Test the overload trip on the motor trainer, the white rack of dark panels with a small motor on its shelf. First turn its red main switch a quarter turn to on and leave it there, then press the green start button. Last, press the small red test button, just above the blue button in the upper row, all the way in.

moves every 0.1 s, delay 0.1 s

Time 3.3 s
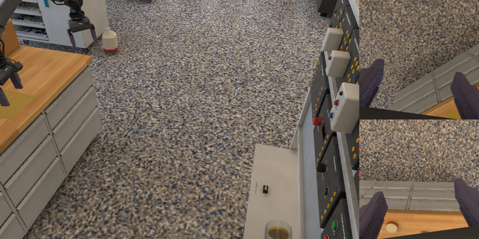C540 R348676486505600504491504400094e269613473 L387685606508600494413504451094e315622646

hold
B501500500
B505500500
B511501500
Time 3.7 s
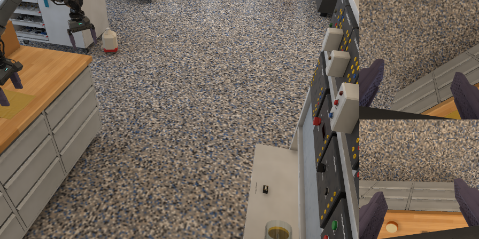C540 R348676486505600504491504400094e269613473 L387685606508600494413504451094e316622646

B517502500
B522502500
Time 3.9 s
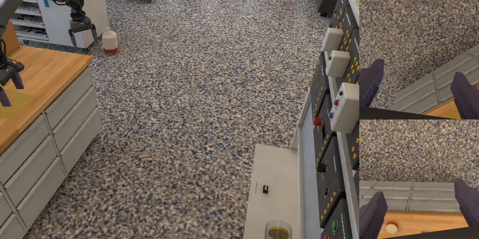C540 R351676486505600504491504400094e273613472 L390685605508600494413504451094e320622645

B526502500
B531502500
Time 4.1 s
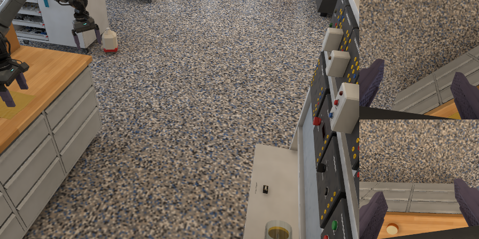C540 R355676485505600504491504400094e275613472 L393685605508600494413504451094e322622645

B536503501
B541504501
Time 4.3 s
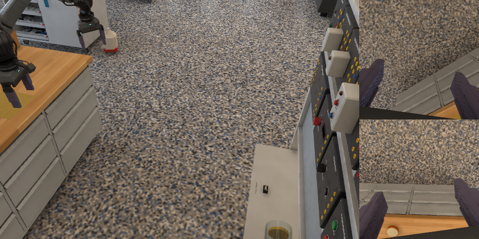C540 R363676483505600504491504400094e286613470 L402685603508600494413504451094e333622642

B545504500
B549504500
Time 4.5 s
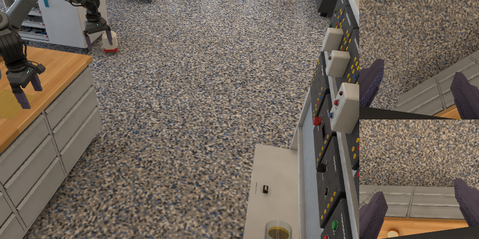C540 R370676482505600504491504400094e291613469 L409685602508600494413504451094e338622642

B552504500
B556504500
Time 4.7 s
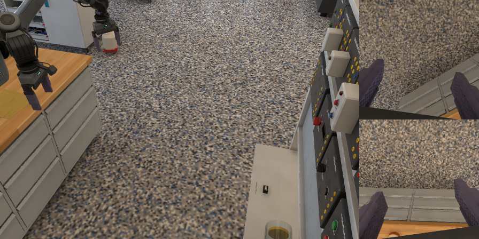C540 R381676480505600504491504400094e302613467 L420685600508600494413504451094e348622640

B560505501
B563506501
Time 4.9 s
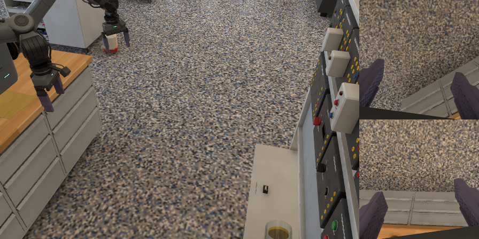C540 R397676477505600504491504400094e321613463 L435685597508600494413504451094e367622636

B565506500
B567505500
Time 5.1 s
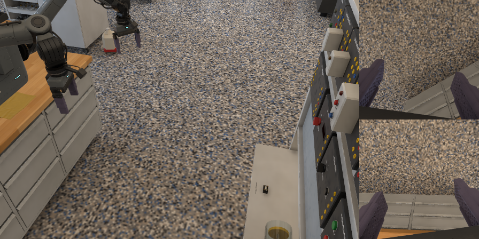C540 R411676475505600504492504400094e335613461 L449685595508600494413504450094e381622633

B568505501
B570506501
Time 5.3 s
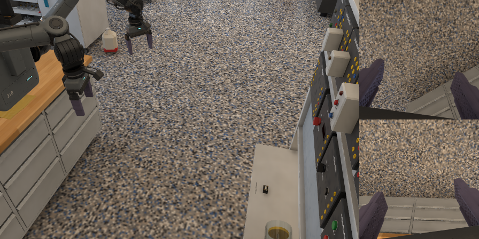C540 R426676472505600504492504400094e350613458 L464685592508600494413504450094e396622630

B571506500
B572506500
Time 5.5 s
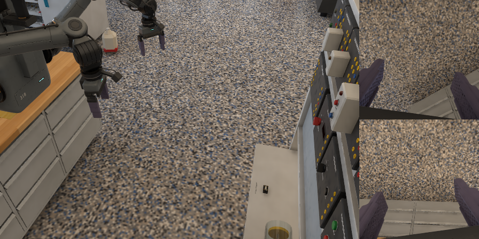C540 R442676469504600504492504400094e366613455 L480685589508600494413504450094e412622627

B572506501
B572506501
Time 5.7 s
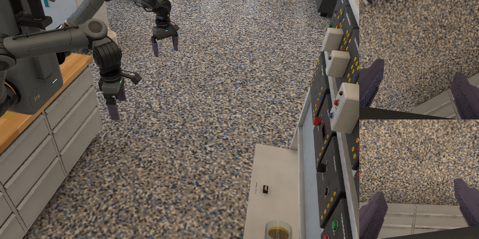C540 R453676467504600504492504400094e374613453 L491685586508600494413504450094e420622626

B571506500
B570506500
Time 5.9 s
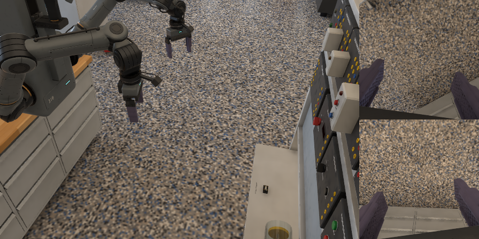C540 R473676463504600504492504400094e398613449 L511685583508600494413504450094e444622621

B569506501
B567506501
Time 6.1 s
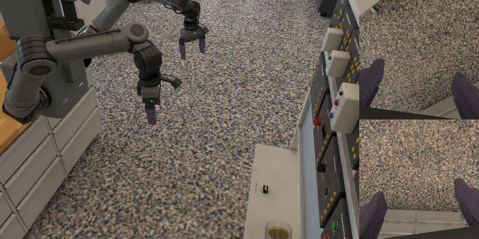C540 R485676461505600504492504400094e406613447 L523685581508600494413504450094e452622620

B566505500
B563505500
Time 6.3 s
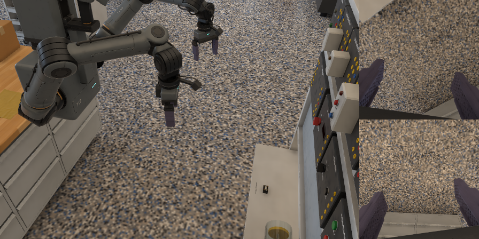C540 R504676458505600504492504400094e428613443 L542685578508600494413504450094e474622616

B560505501
B557505501
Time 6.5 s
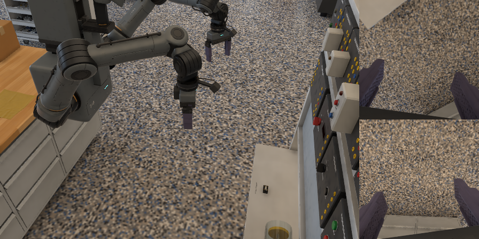C540 R514676455505600504492504400094e435613442 L552685575508599494413504450094e480622615

B553504500
B550504500
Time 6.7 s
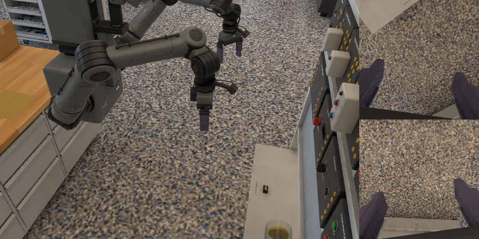C540 R527676453505600504492504400094e448613440 L565685574508600494414504450094e493622612

B546504500
B541504500
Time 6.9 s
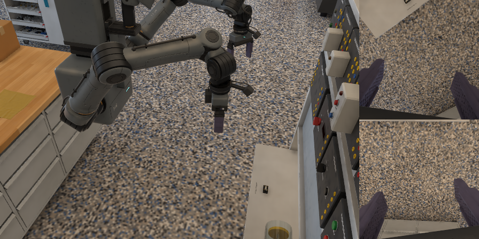C540 R538676451504600504492504400094e459613437 L576685571508600494414504450094e504622610

B537503501
B532502501
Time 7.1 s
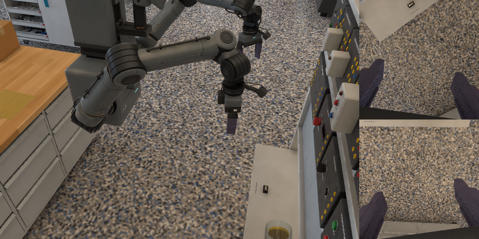C540 R548676450505600504492504400094e468613436 L585685570508600494414504450094e514622609

B528502500
B523502500
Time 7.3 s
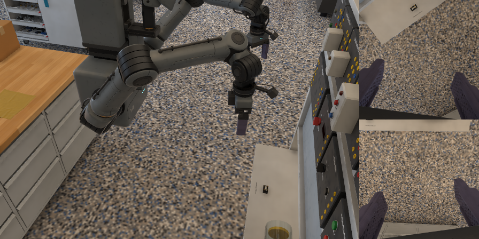C540 R557676448505600504492504400094e479613434 L594685568508600494414504450094e524622607

B517502500
B512501500
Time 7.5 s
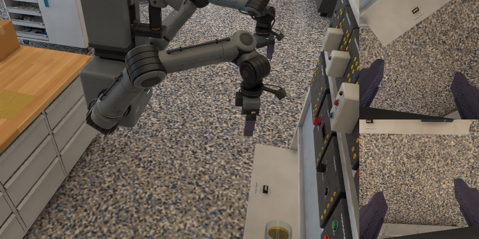C540 R561676447505600504492504400094e483613433 L599685567508599494414504450094e528622606

B507500500
hold
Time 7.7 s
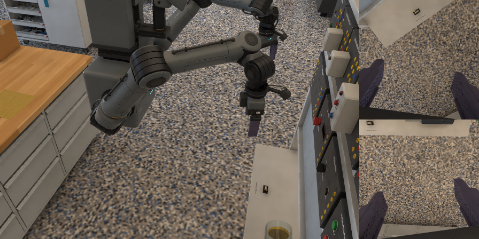C540 R564676447504600504492504400094e485613433 L601685567508600494414504450094e529622606

hold
R502504495499500498460 L501504496497498499460
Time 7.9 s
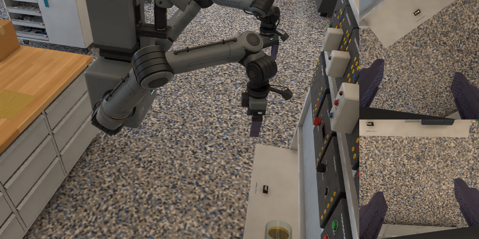C540 R564676447504600504492504400094e485613433 L601685567508600494414504450094e529622606

R504508489499501495460 L504509491494495497460
R508515481498503491460 L508518483488491494460
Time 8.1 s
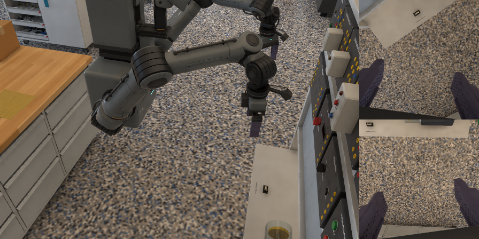C540 R564677445507600503492503400094e483614429 L601686566509599491415503448094e530624609

R512521473496503486500 L511524476483487491460
R513523470496503484460 L511527473480485490469
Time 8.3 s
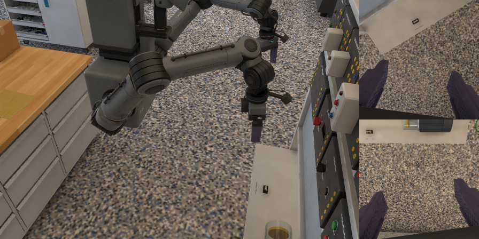C540 R566680442512599501491502400092e482615425 L603689563514598485418503443076e530627613

R514523469497504484460e486520461 L512526472479484489500e504543540
R514523470497504484460e490527460 L514524473480484489500e503543533
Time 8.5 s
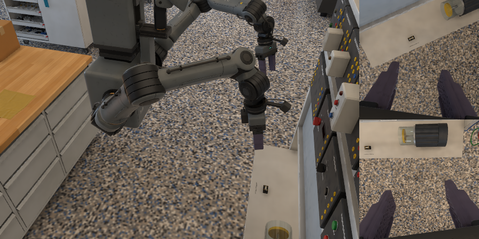C540 R570686433527596497488500401056e478621412 L606697555526592470427498431052e532640626

R514522470496504484460e491531462 L514524474480485489500e501537525
R515521469496503484466e490528468 L514524474479485489500
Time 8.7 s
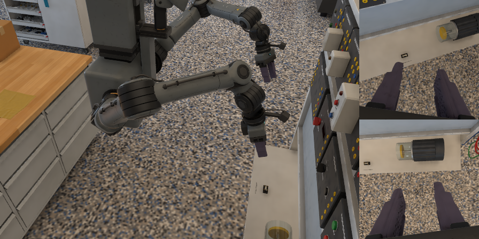C540 R573692427538592494485500401027e476628404 L609702549537584461436493424045e532647632

R515521469496503485500e489525473 L515524474479484489500
R516521469496504485500e491529474 L515523474479484490500
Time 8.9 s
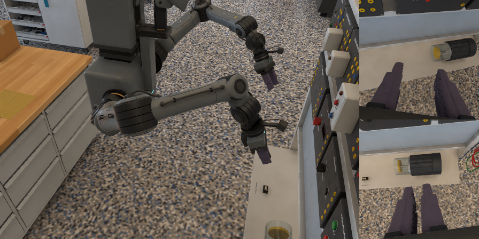C540 R576696420548587490482499402000e473633398 L613708544549574454444486418045e533654635

R517521469496504484500e492536473 L515522475480485490500
R517521469496503484500e491537475 L516522477480485489500
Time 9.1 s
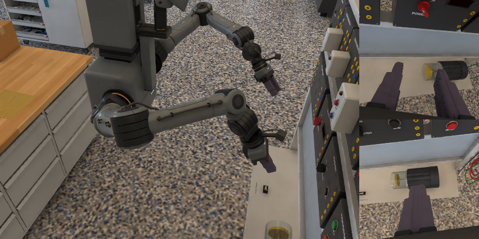C540 R579700415555582487480498402000e473637395 L615711539557566450451479416045e534657635

R518520469496503484500 L517522477480485489500
R520518470496504484500 L518522477480485489500
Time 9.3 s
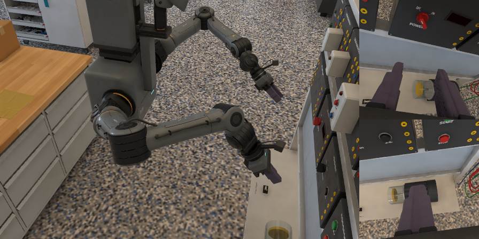C540 R584706406567572482476498403000e470648388 L620717533570550449461467414045e538665633

R521518471496504484500e495529487 L520520478480484489500
R523517471496503484500e497532488 L521520480480484489500
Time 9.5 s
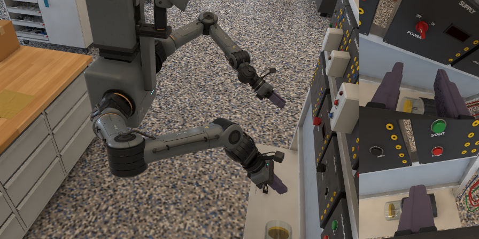C540 R588709400574563478473498404000e469654385 L624722528579536451468457416045e543672628

R525515471496503484500 L523519481480484489500
R528511474496503484500 L526516482480484489500
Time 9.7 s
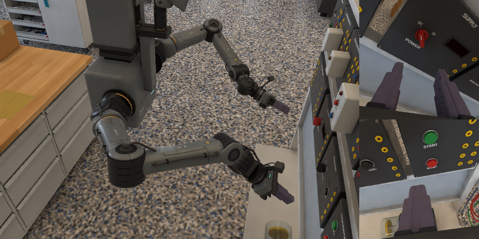C540 R592712395579556475471498404000e469657384 L627725524585526455473449419045e545675625

R529509477496503485500 L527513484481485490500
R524504485497502489500e511517501 L521508489486489492500
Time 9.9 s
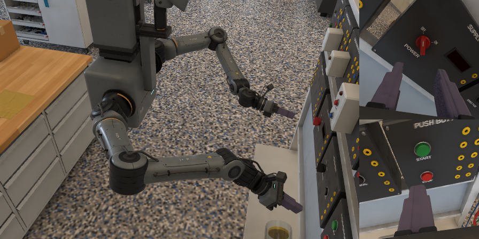C540 R600716387585543470467499406000e472664383 L635729519593510465479436426045e553687610

R515501493498501493500e508515500 L513503494491493494500
R508500498499500496500 L507500498
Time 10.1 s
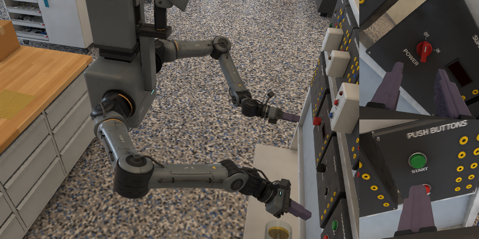C540 R603716385587538468466500406000e473666383 L638730518595504470481431430045e554689606

hold
hold
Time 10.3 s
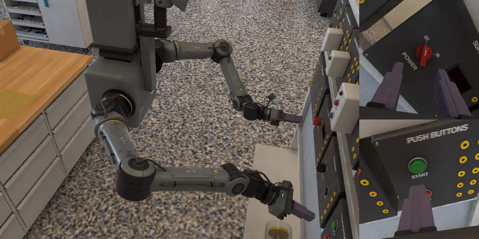C540 R605716384588535467465500406000e474668383 L640730517596500473481429432045e555691603

hold
hold
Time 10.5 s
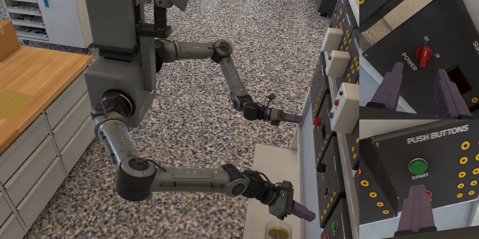C540 R605716384588534468465500406000e474668383 L640730517596500473481429432045e555691603

hold
R501500501
hold
R501500500
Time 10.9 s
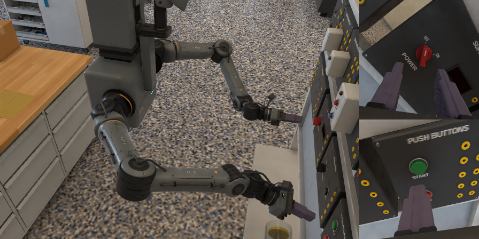C540 R606716384588534468466500406000e474668383 L640730517596500473481429432045e555691603

hold
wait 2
L512498496
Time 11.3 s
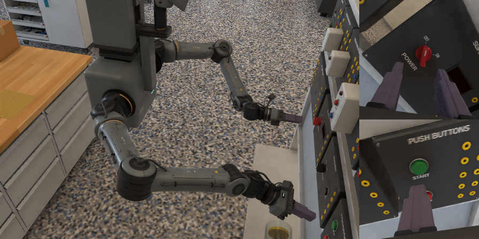C540 R606716384588534468466500406000e474668383 L640730517596500473481429432045e555691603

L525495492
L531494489
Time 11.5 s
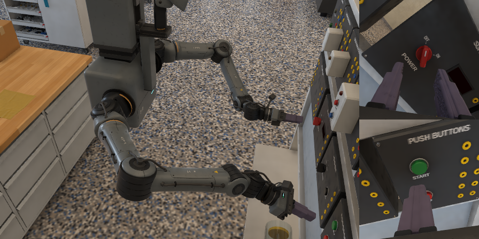C540 R606716384588534468466500406000e474668383 L642730517596500473481430432045e555691602

L531495489500500500460
L524497492500500500460e502500485
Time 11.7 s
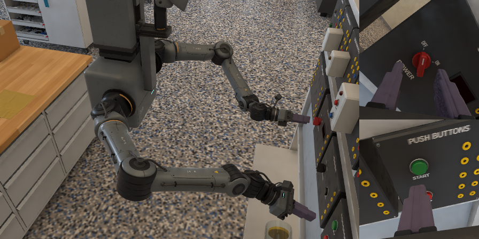C540 R606716384588534468466500406000e474668383 L649729514596500473481430432045e556692599

L514499496500500501460
L506500498
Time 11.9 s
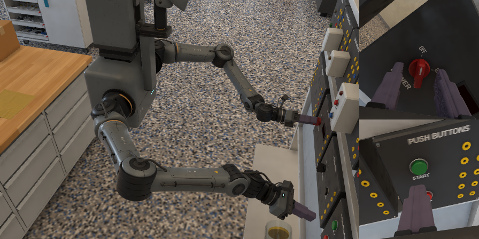C540 R606716384588534468465500406000e474668383 L655728512596500473481430432045e556693595

L502501500500500500462
hold
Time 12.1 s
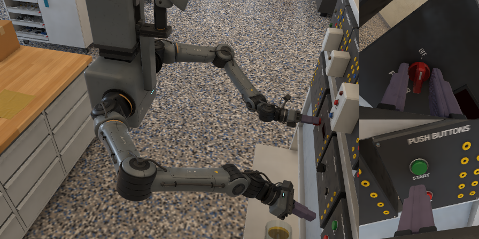C540 R606716384588534468466500406000e474668383 L656728512596500473481429432023e556692594

hold
hold
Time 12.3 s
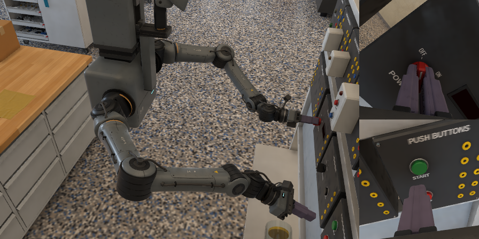C540 R606716384588534468466500406000e474668383 L656728512596500473481429432010e556693594

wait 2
L500500500513500496500
L500500500527500492500
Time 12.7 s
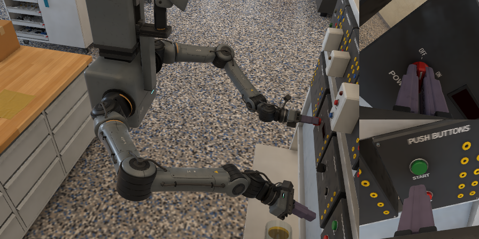C540 R606716384588534468466500406000e474668383 L656728512596500473480431430010e557691593

L500500500538500489500
L500500500545500487500e503484492
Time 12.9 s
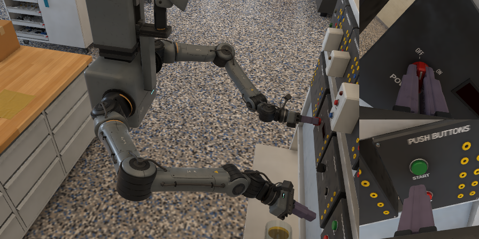C540 R606716384588534468466500406000e474668383 L656728512596500473477446419010e557690593

L500500500547500487500e500494498
L500500500548500487500e500499500
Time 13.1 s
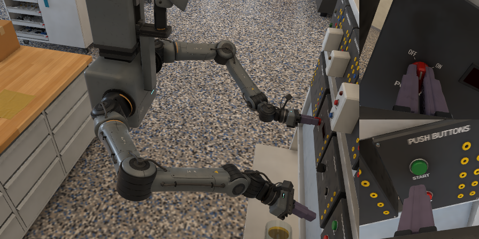C540 R606716384588534468466500406000e474668383 L656728512596500473473479406010e558686591

L500500500548500487500e500499500
L500500500547500487500e499498500
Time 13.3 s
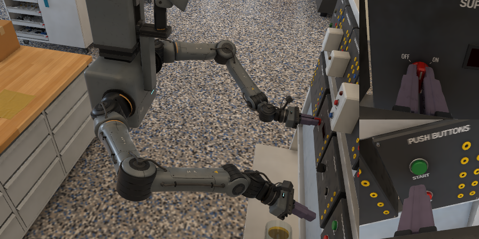C540 R606716384588534468466500406000e474668383 L656728512596500473474526407010e558685591

L500500500537500490500e499500501
L500500501525500493500
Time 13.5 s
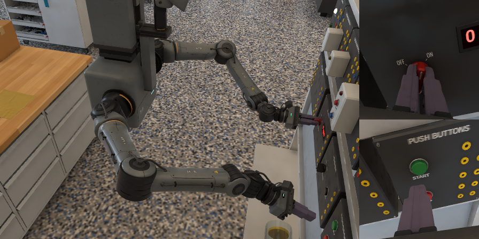C540 R606716384588534468466500406000e474668383 L656728512596500473478558422010e558685591

L500500501513500496500
L500500501504500499500
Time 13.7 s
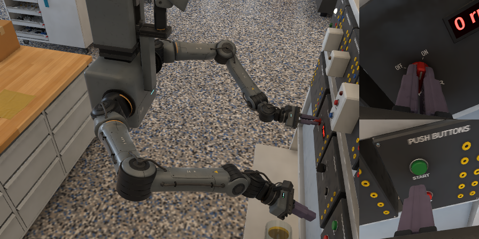C540 R606716384588534468466500406000e474668383 L656728512596500473481570432010e558684590

hold
hold
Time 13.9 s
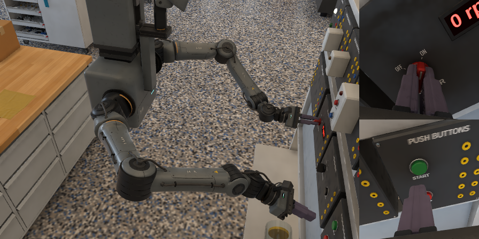C540 R606716384588534468466500406000e474668383 L656728512596500473481571432010e558684590

R510503496 L500500501501500500535
R521505491500501500500
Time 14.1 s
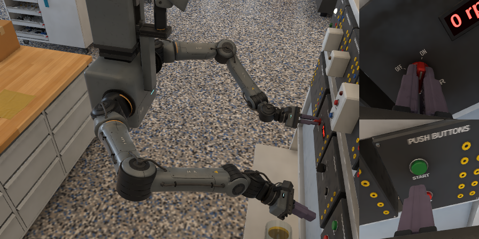C540 R606716384588534468466500406000e474668383 L656728512596500473481571432010e558684590

R524505489
R522505490
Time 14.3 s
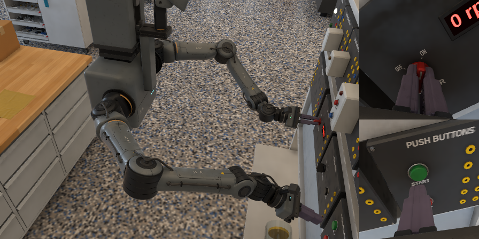C540 R612718382588534467465500406000e478669385 L656728512596500473481571432010e558684590

R518504493
R512502496
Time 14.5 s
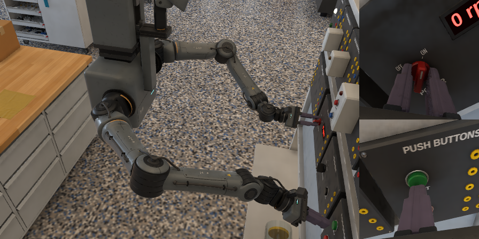C540 R617719379588534467465500406000e484670388 L656728512596500473481571432037e558684590

R508500497
R505500498
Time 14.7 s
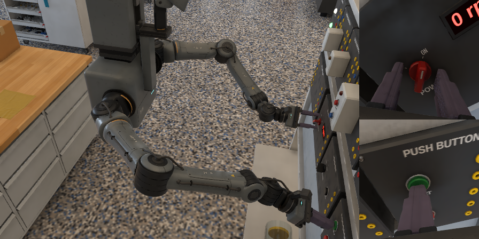C540 R619719379588534467465500406000e485670388 L656728512596500473481571433045e558684590

R504500498 L500500499
hold
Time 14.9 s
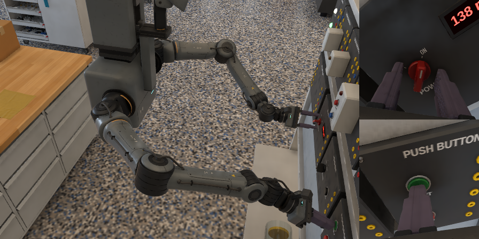C540 R619719379588534467465500406000e486671389 L656728512596500473481571433045e558684590

hold
hold
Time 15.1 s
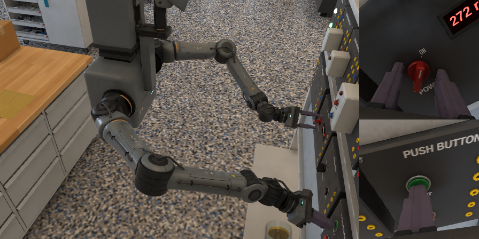C540 R619719379588534467465500406000e486671389 L656728512596500473481571433045e558684590

hold
hold
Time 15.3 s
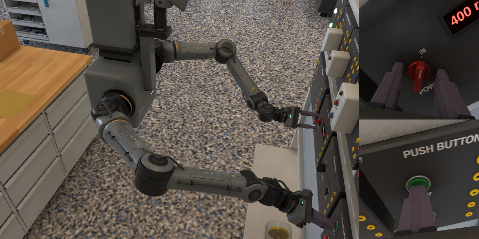C540 R619719379588534467465500406000e486671389 L656728512596500473481571433045e558684590

L502499500
hold
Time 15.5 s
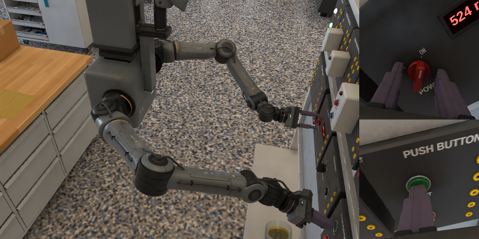C540 R619719379588534467465500406000e486671389 L656728512596500473481571433045e558684590

hold
L501499499
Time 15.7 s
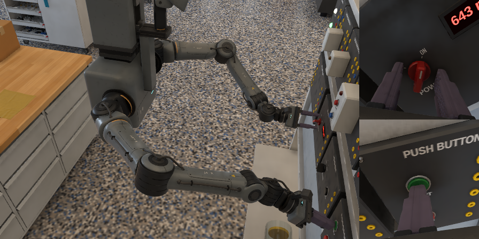C540 R619719379588534467465500406000e486671389 L656728512596500473481571433045e558684590

hold
hold
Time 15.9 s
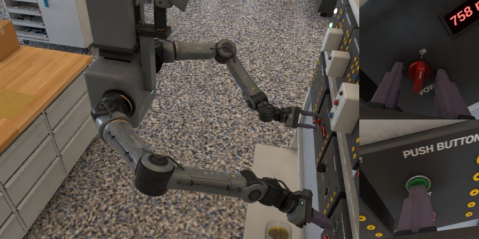C540 R619719379588534467465500406000e486671389 L656728512596500473481571433045e558684590

hold
hold
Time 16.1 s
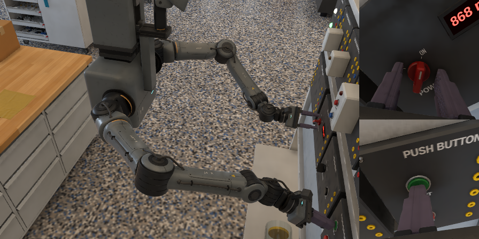C540 R619719379588534467465500406000e486671389 L656728512596500473481571433045e558684590

R497499501500500500500 L489499503500500500540e498507513
R488498504499499499500 L478499507500500500540e497506521
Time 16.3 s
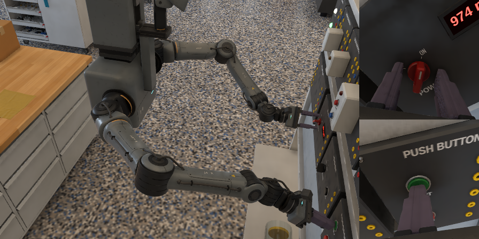C540 R618719379588534467465500406000e485671388 L655728512596500473481571433045e558685592

R475492513499499498500e477492488 L478502507500500503540e498497519
R466486522500498498500 L482502505499499506540e497494516
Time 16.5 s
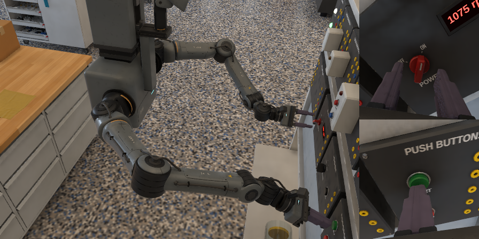C540 R613717382589532468466500406000e480669386 L649728514596502473479571433045e557685597

R467477528500498498500 L479505506499498509540e495497520
R471473531499498498500 L473511508499499512538
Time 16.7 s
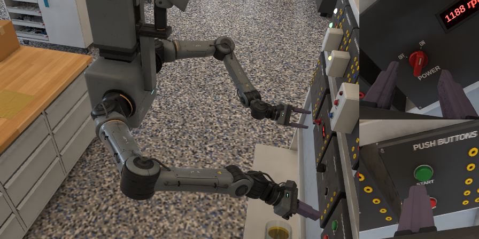C540 R606713387590531469467501405000e473667383 L645729515596509474476569432070e556684601

R478468533499498497500 L472515509499499513500
R483466534499498497500 L473518509499498514500
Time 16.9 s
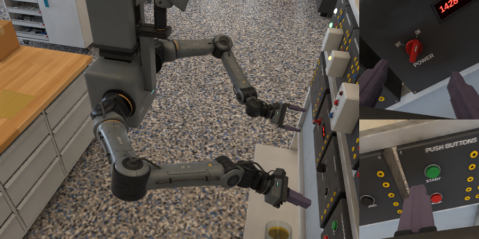C540 R601708393591529470469500405000e471666382 L640731517595516474471566431085e555684604

R488463534499497497500 L475520508499498514500
R491462534499497498500 L477522509499498513500
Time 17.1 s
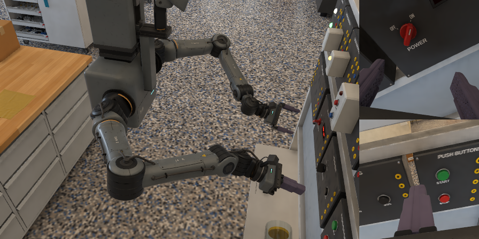C540 R598698402592526472471500404000e467664381 L633737519593528476464561430094e552688611

R494462534499498498500e505482506 L478525508499498513500
R497461534499498497500e510479509 L479527507499498514500
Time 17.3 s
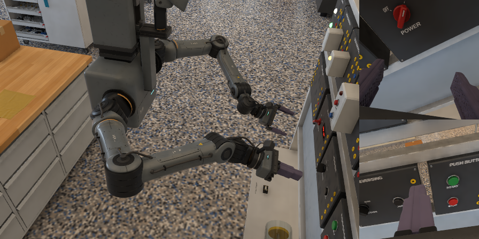C540 R596691408593525473472500404000e467662382 L629741521591535477460558429094e551689613

R500461533500498497500e512479511 L480528507499498514500
R502461532500498498500 L481529507499498514500
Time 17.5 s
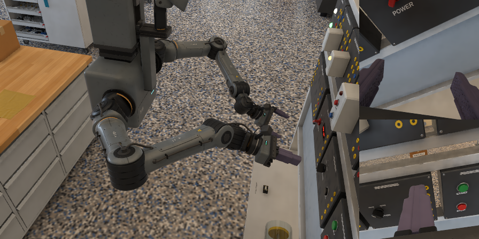C540 R596683415594523475474500403000e469658384 L624747522587544478455553428094e550693615

R505460532499498498500 L483530507499498514500
R508460532499498497500 L483530506499498514500
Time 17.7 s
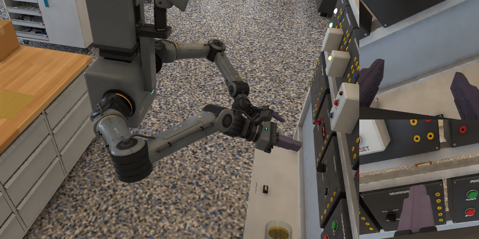C540 R597672424595520476476500403000e474651388 L619755524581555479450546426094e548698616

R511461531499498497500 L484531506499498514500
R514461529499498497500e518478521 L485531506499499513500
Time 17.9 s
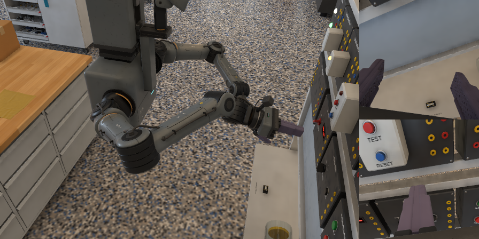C540 R598665430596519478477500403000e476649390 L616760525577561479447541426094e548699616

R519461526499498497500e518479522 L485531505499499513500
R523465522499498498500e519483522 L486530505499498513500
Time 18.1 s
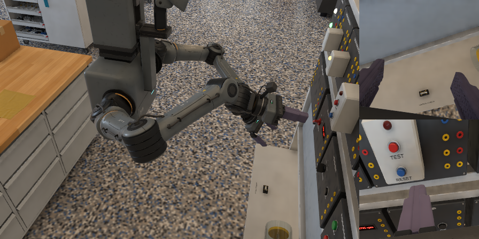C540 R603654437597516479479500402000e482642397 L612769527569570480443533425094e547702616

R521476514 L490522503499498510500
R516488506500499499500 L494513503500499506500
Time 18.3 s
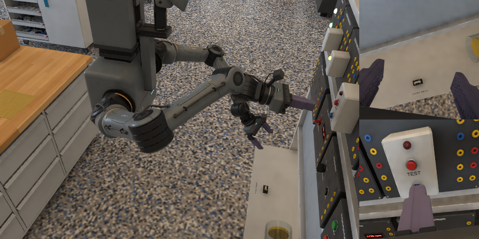C540 R607649440597515480480500402000e485640400 L610774528564574480442529424094e547703615

R508495502 L497507502500500503500
hold
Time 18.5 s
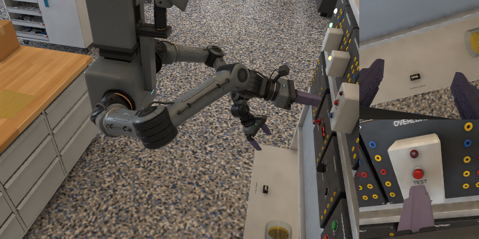C540 R610647441597514481480500402000e487639402 L609776528561576480442527423094e547704615

R500500500
hold
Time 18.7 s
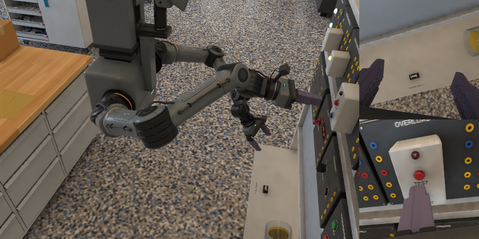C540 R610647441597514481481500402000e487639402 L609776528561577480441526423094e547704615

hold
hold
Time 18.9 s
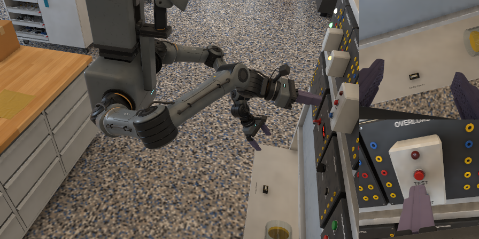C540 R610647441597514481481500402000e487639402 L609776528561577480441526423094e547704615

hold
R500500499
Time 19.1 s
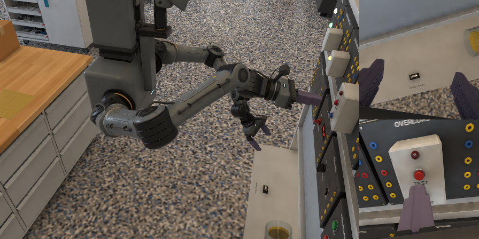C540 R610647441597514481481500402000e487639402 L609776528561577480441527423094e547704615

hold
hold
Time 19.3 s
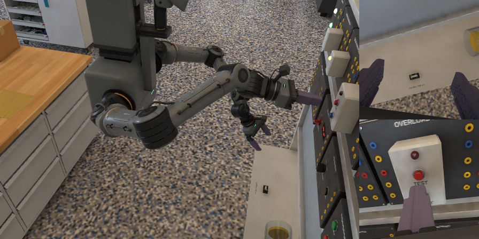C540 R610647441597514481481500402000e487639402 L609776528561577480441527423094e547704615

hold
hold
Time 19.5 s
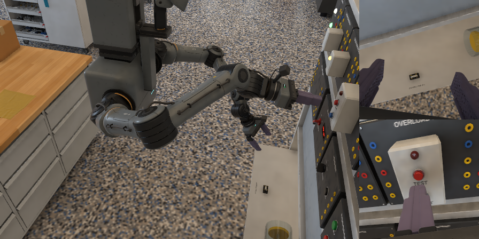C540 R610647441597514481481500402000e487639402 L609776528561577480441527423094e547704615

hold
hold
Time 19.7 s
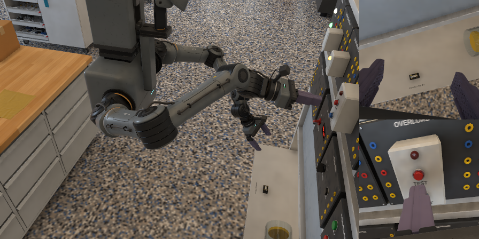C540 R610647441597514481481500402000e487639402 L609776528561577480441527423094e547704615

hold
hold
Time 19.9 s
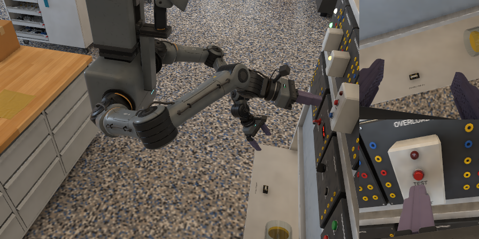C540 R610647441597514481481500402000e487639402 L609776528561577480441527423094e547704615

R507502499
R516503497
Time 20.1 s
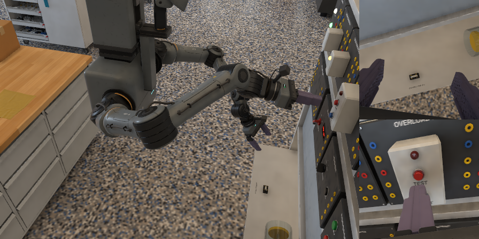C540 R612647441597514481480500402000e488639402 L609776528561577480441527423094e547704615

R519503496
R518502497
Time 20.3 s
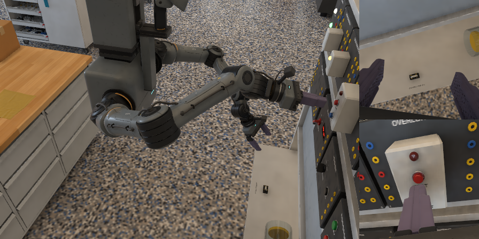C540 R616648440597514481481500402000e490640404 L609776528561577480441527423094e547704615

R515502497
R511501497
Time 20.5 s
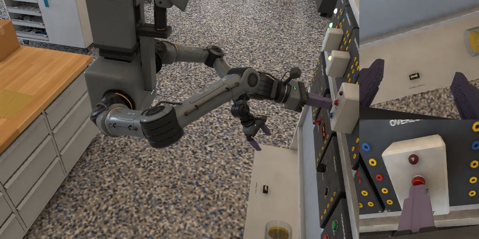C540 R619649439597514481480500402000e491641404 L609776528561577480441527423094e547704615

R508500498
R505500499
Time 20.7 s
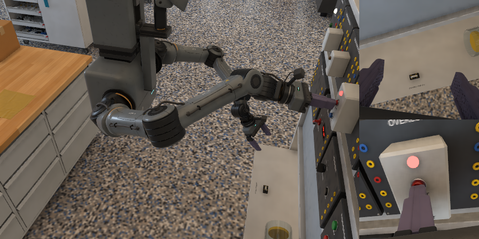C540 R621649439597514481481500402000e492641405 L609776528561577480441527423094e547704615

R504500499
L501499500
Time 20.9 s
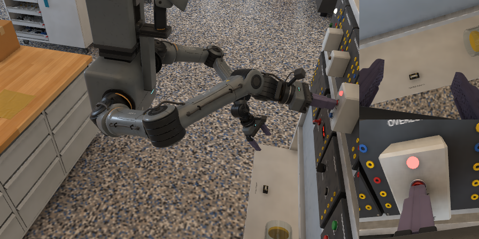C540 R621649439597514481480500402000e493641405 L609776528561577480441527423094e547704615

hold
hold
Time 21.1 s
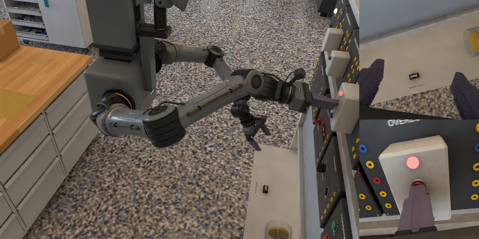C540 R621649439597514481480500402000e493641405 L609776528561577480441527423094e547704615

hold
hold
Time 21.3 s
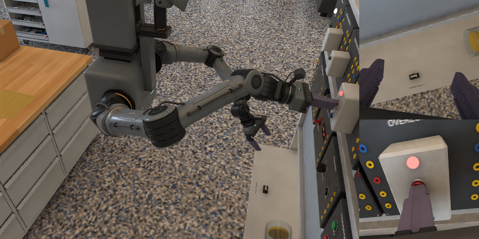C540 R621649439597514481480500402000e493641405 L609776528561577480441527423094e547704615

R492500502
R481500505500500500540
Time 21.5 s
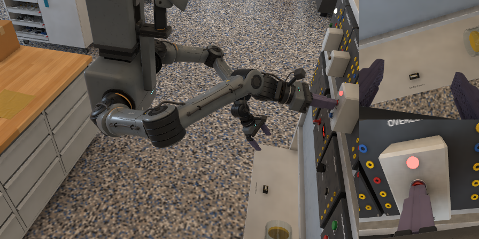C540 R621649439597514480480500402000e493641405 L609776528561577480441527423094e547704615

R477501506500500501540e488495494
R477503506500500502540e488494495
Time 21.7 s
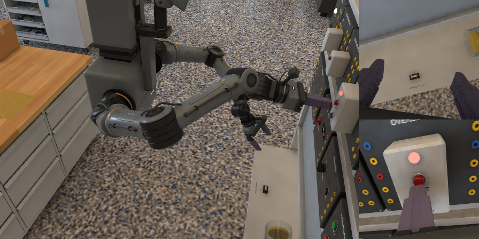C540 R616649440597514481480500402000e491641404 L609776528561577480441527423094e547704615

R472507506501500503540e487497492
R465512506501500504540e486498490
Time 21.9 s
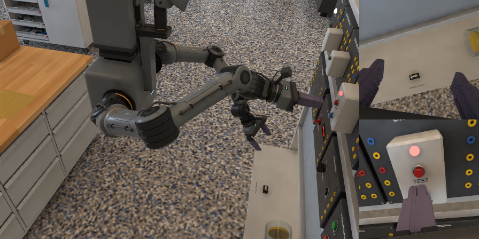C540 R610650442597516481480500402007e488640403 L609776528561577480441527423094e547704615

R463518504501500504540e485500489
R465523503501500504540
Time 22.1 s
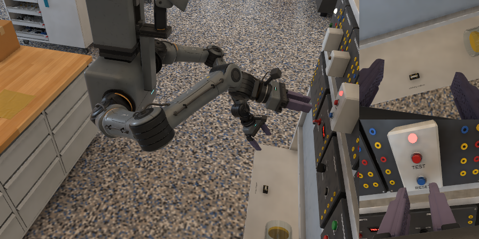C540 R602653443596519481481500402036e485639400 L609776528561577480441527423094e547704615

R468528500501500505540
R472528498500500505536
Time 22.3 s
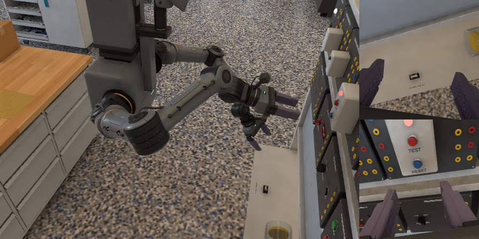C540 R593660443596523481481500402072e480641396 L609776528561577480441527423094e547704615

R480523498
R488515499501500502500
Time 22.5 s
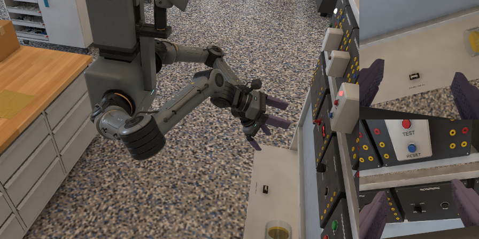C540 R589664443595525481481500402093e479642395 L609776528561577480441526423094e547704615

R495507499
hold
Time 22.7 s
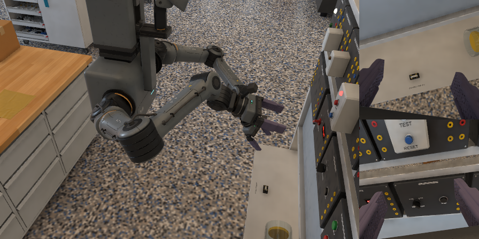C540 R587667443595526482481500402094e478643394 L609776528561577480441527423094e547704615

hold
hold
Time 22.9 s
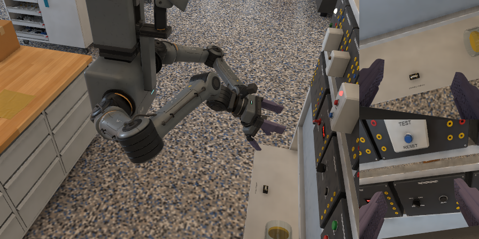C540 R587667443595526482481500402094e478643394 L609776528561577480441527423094e547704615

hold
hold
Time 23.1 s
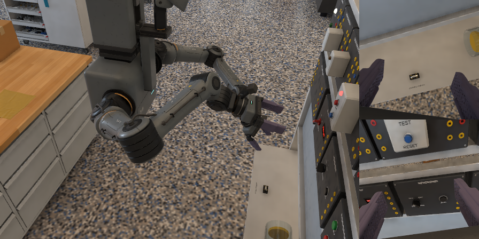C540 R587667443595526482481500402094e478643394 L609776528561577480441527423094e547704615

hold
hold
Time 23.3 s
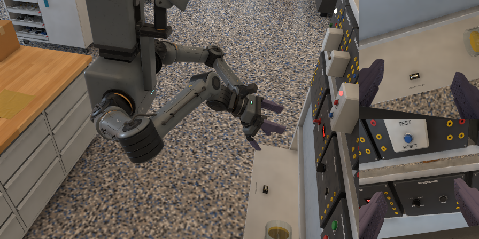C540 R587667443595526482481500402094e478643394 L609776528561577480441527423094e547704615

hold
hold
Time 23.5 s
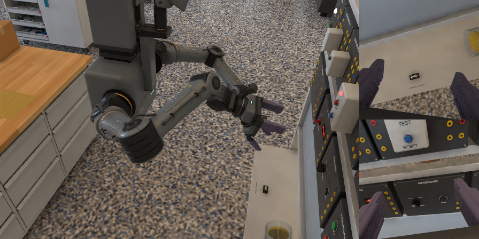C540 R587667443595526482481500402094e478643394 L609776528561577480441527423094e547704615

hold
hold
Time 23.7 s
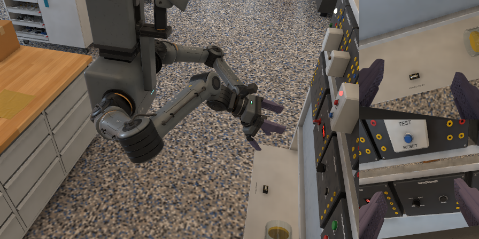C540 R587667443595526482481500402094e478643394 L609776528561577480441527423094e547704615

hold
hold
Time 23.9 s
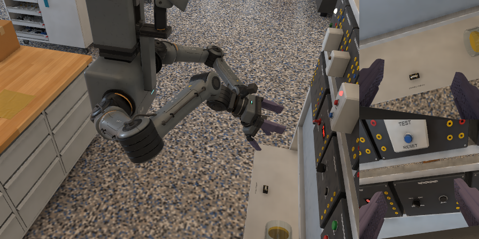C540 R587667443595526482481500402094e478643394 L609776528561577480441527423094e547704615

hold
hold
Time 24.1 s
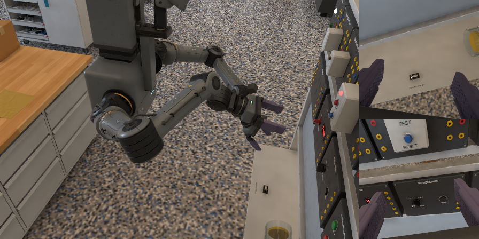C540 R587667443595526482481500402094e478643394 L609776528561577480441527423094e547704615

hold
hold
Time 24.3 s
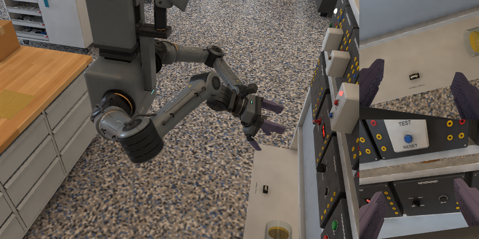C540 R587667443595526482481500402094e478643394 L609776528561577480441527423094e547704615

done
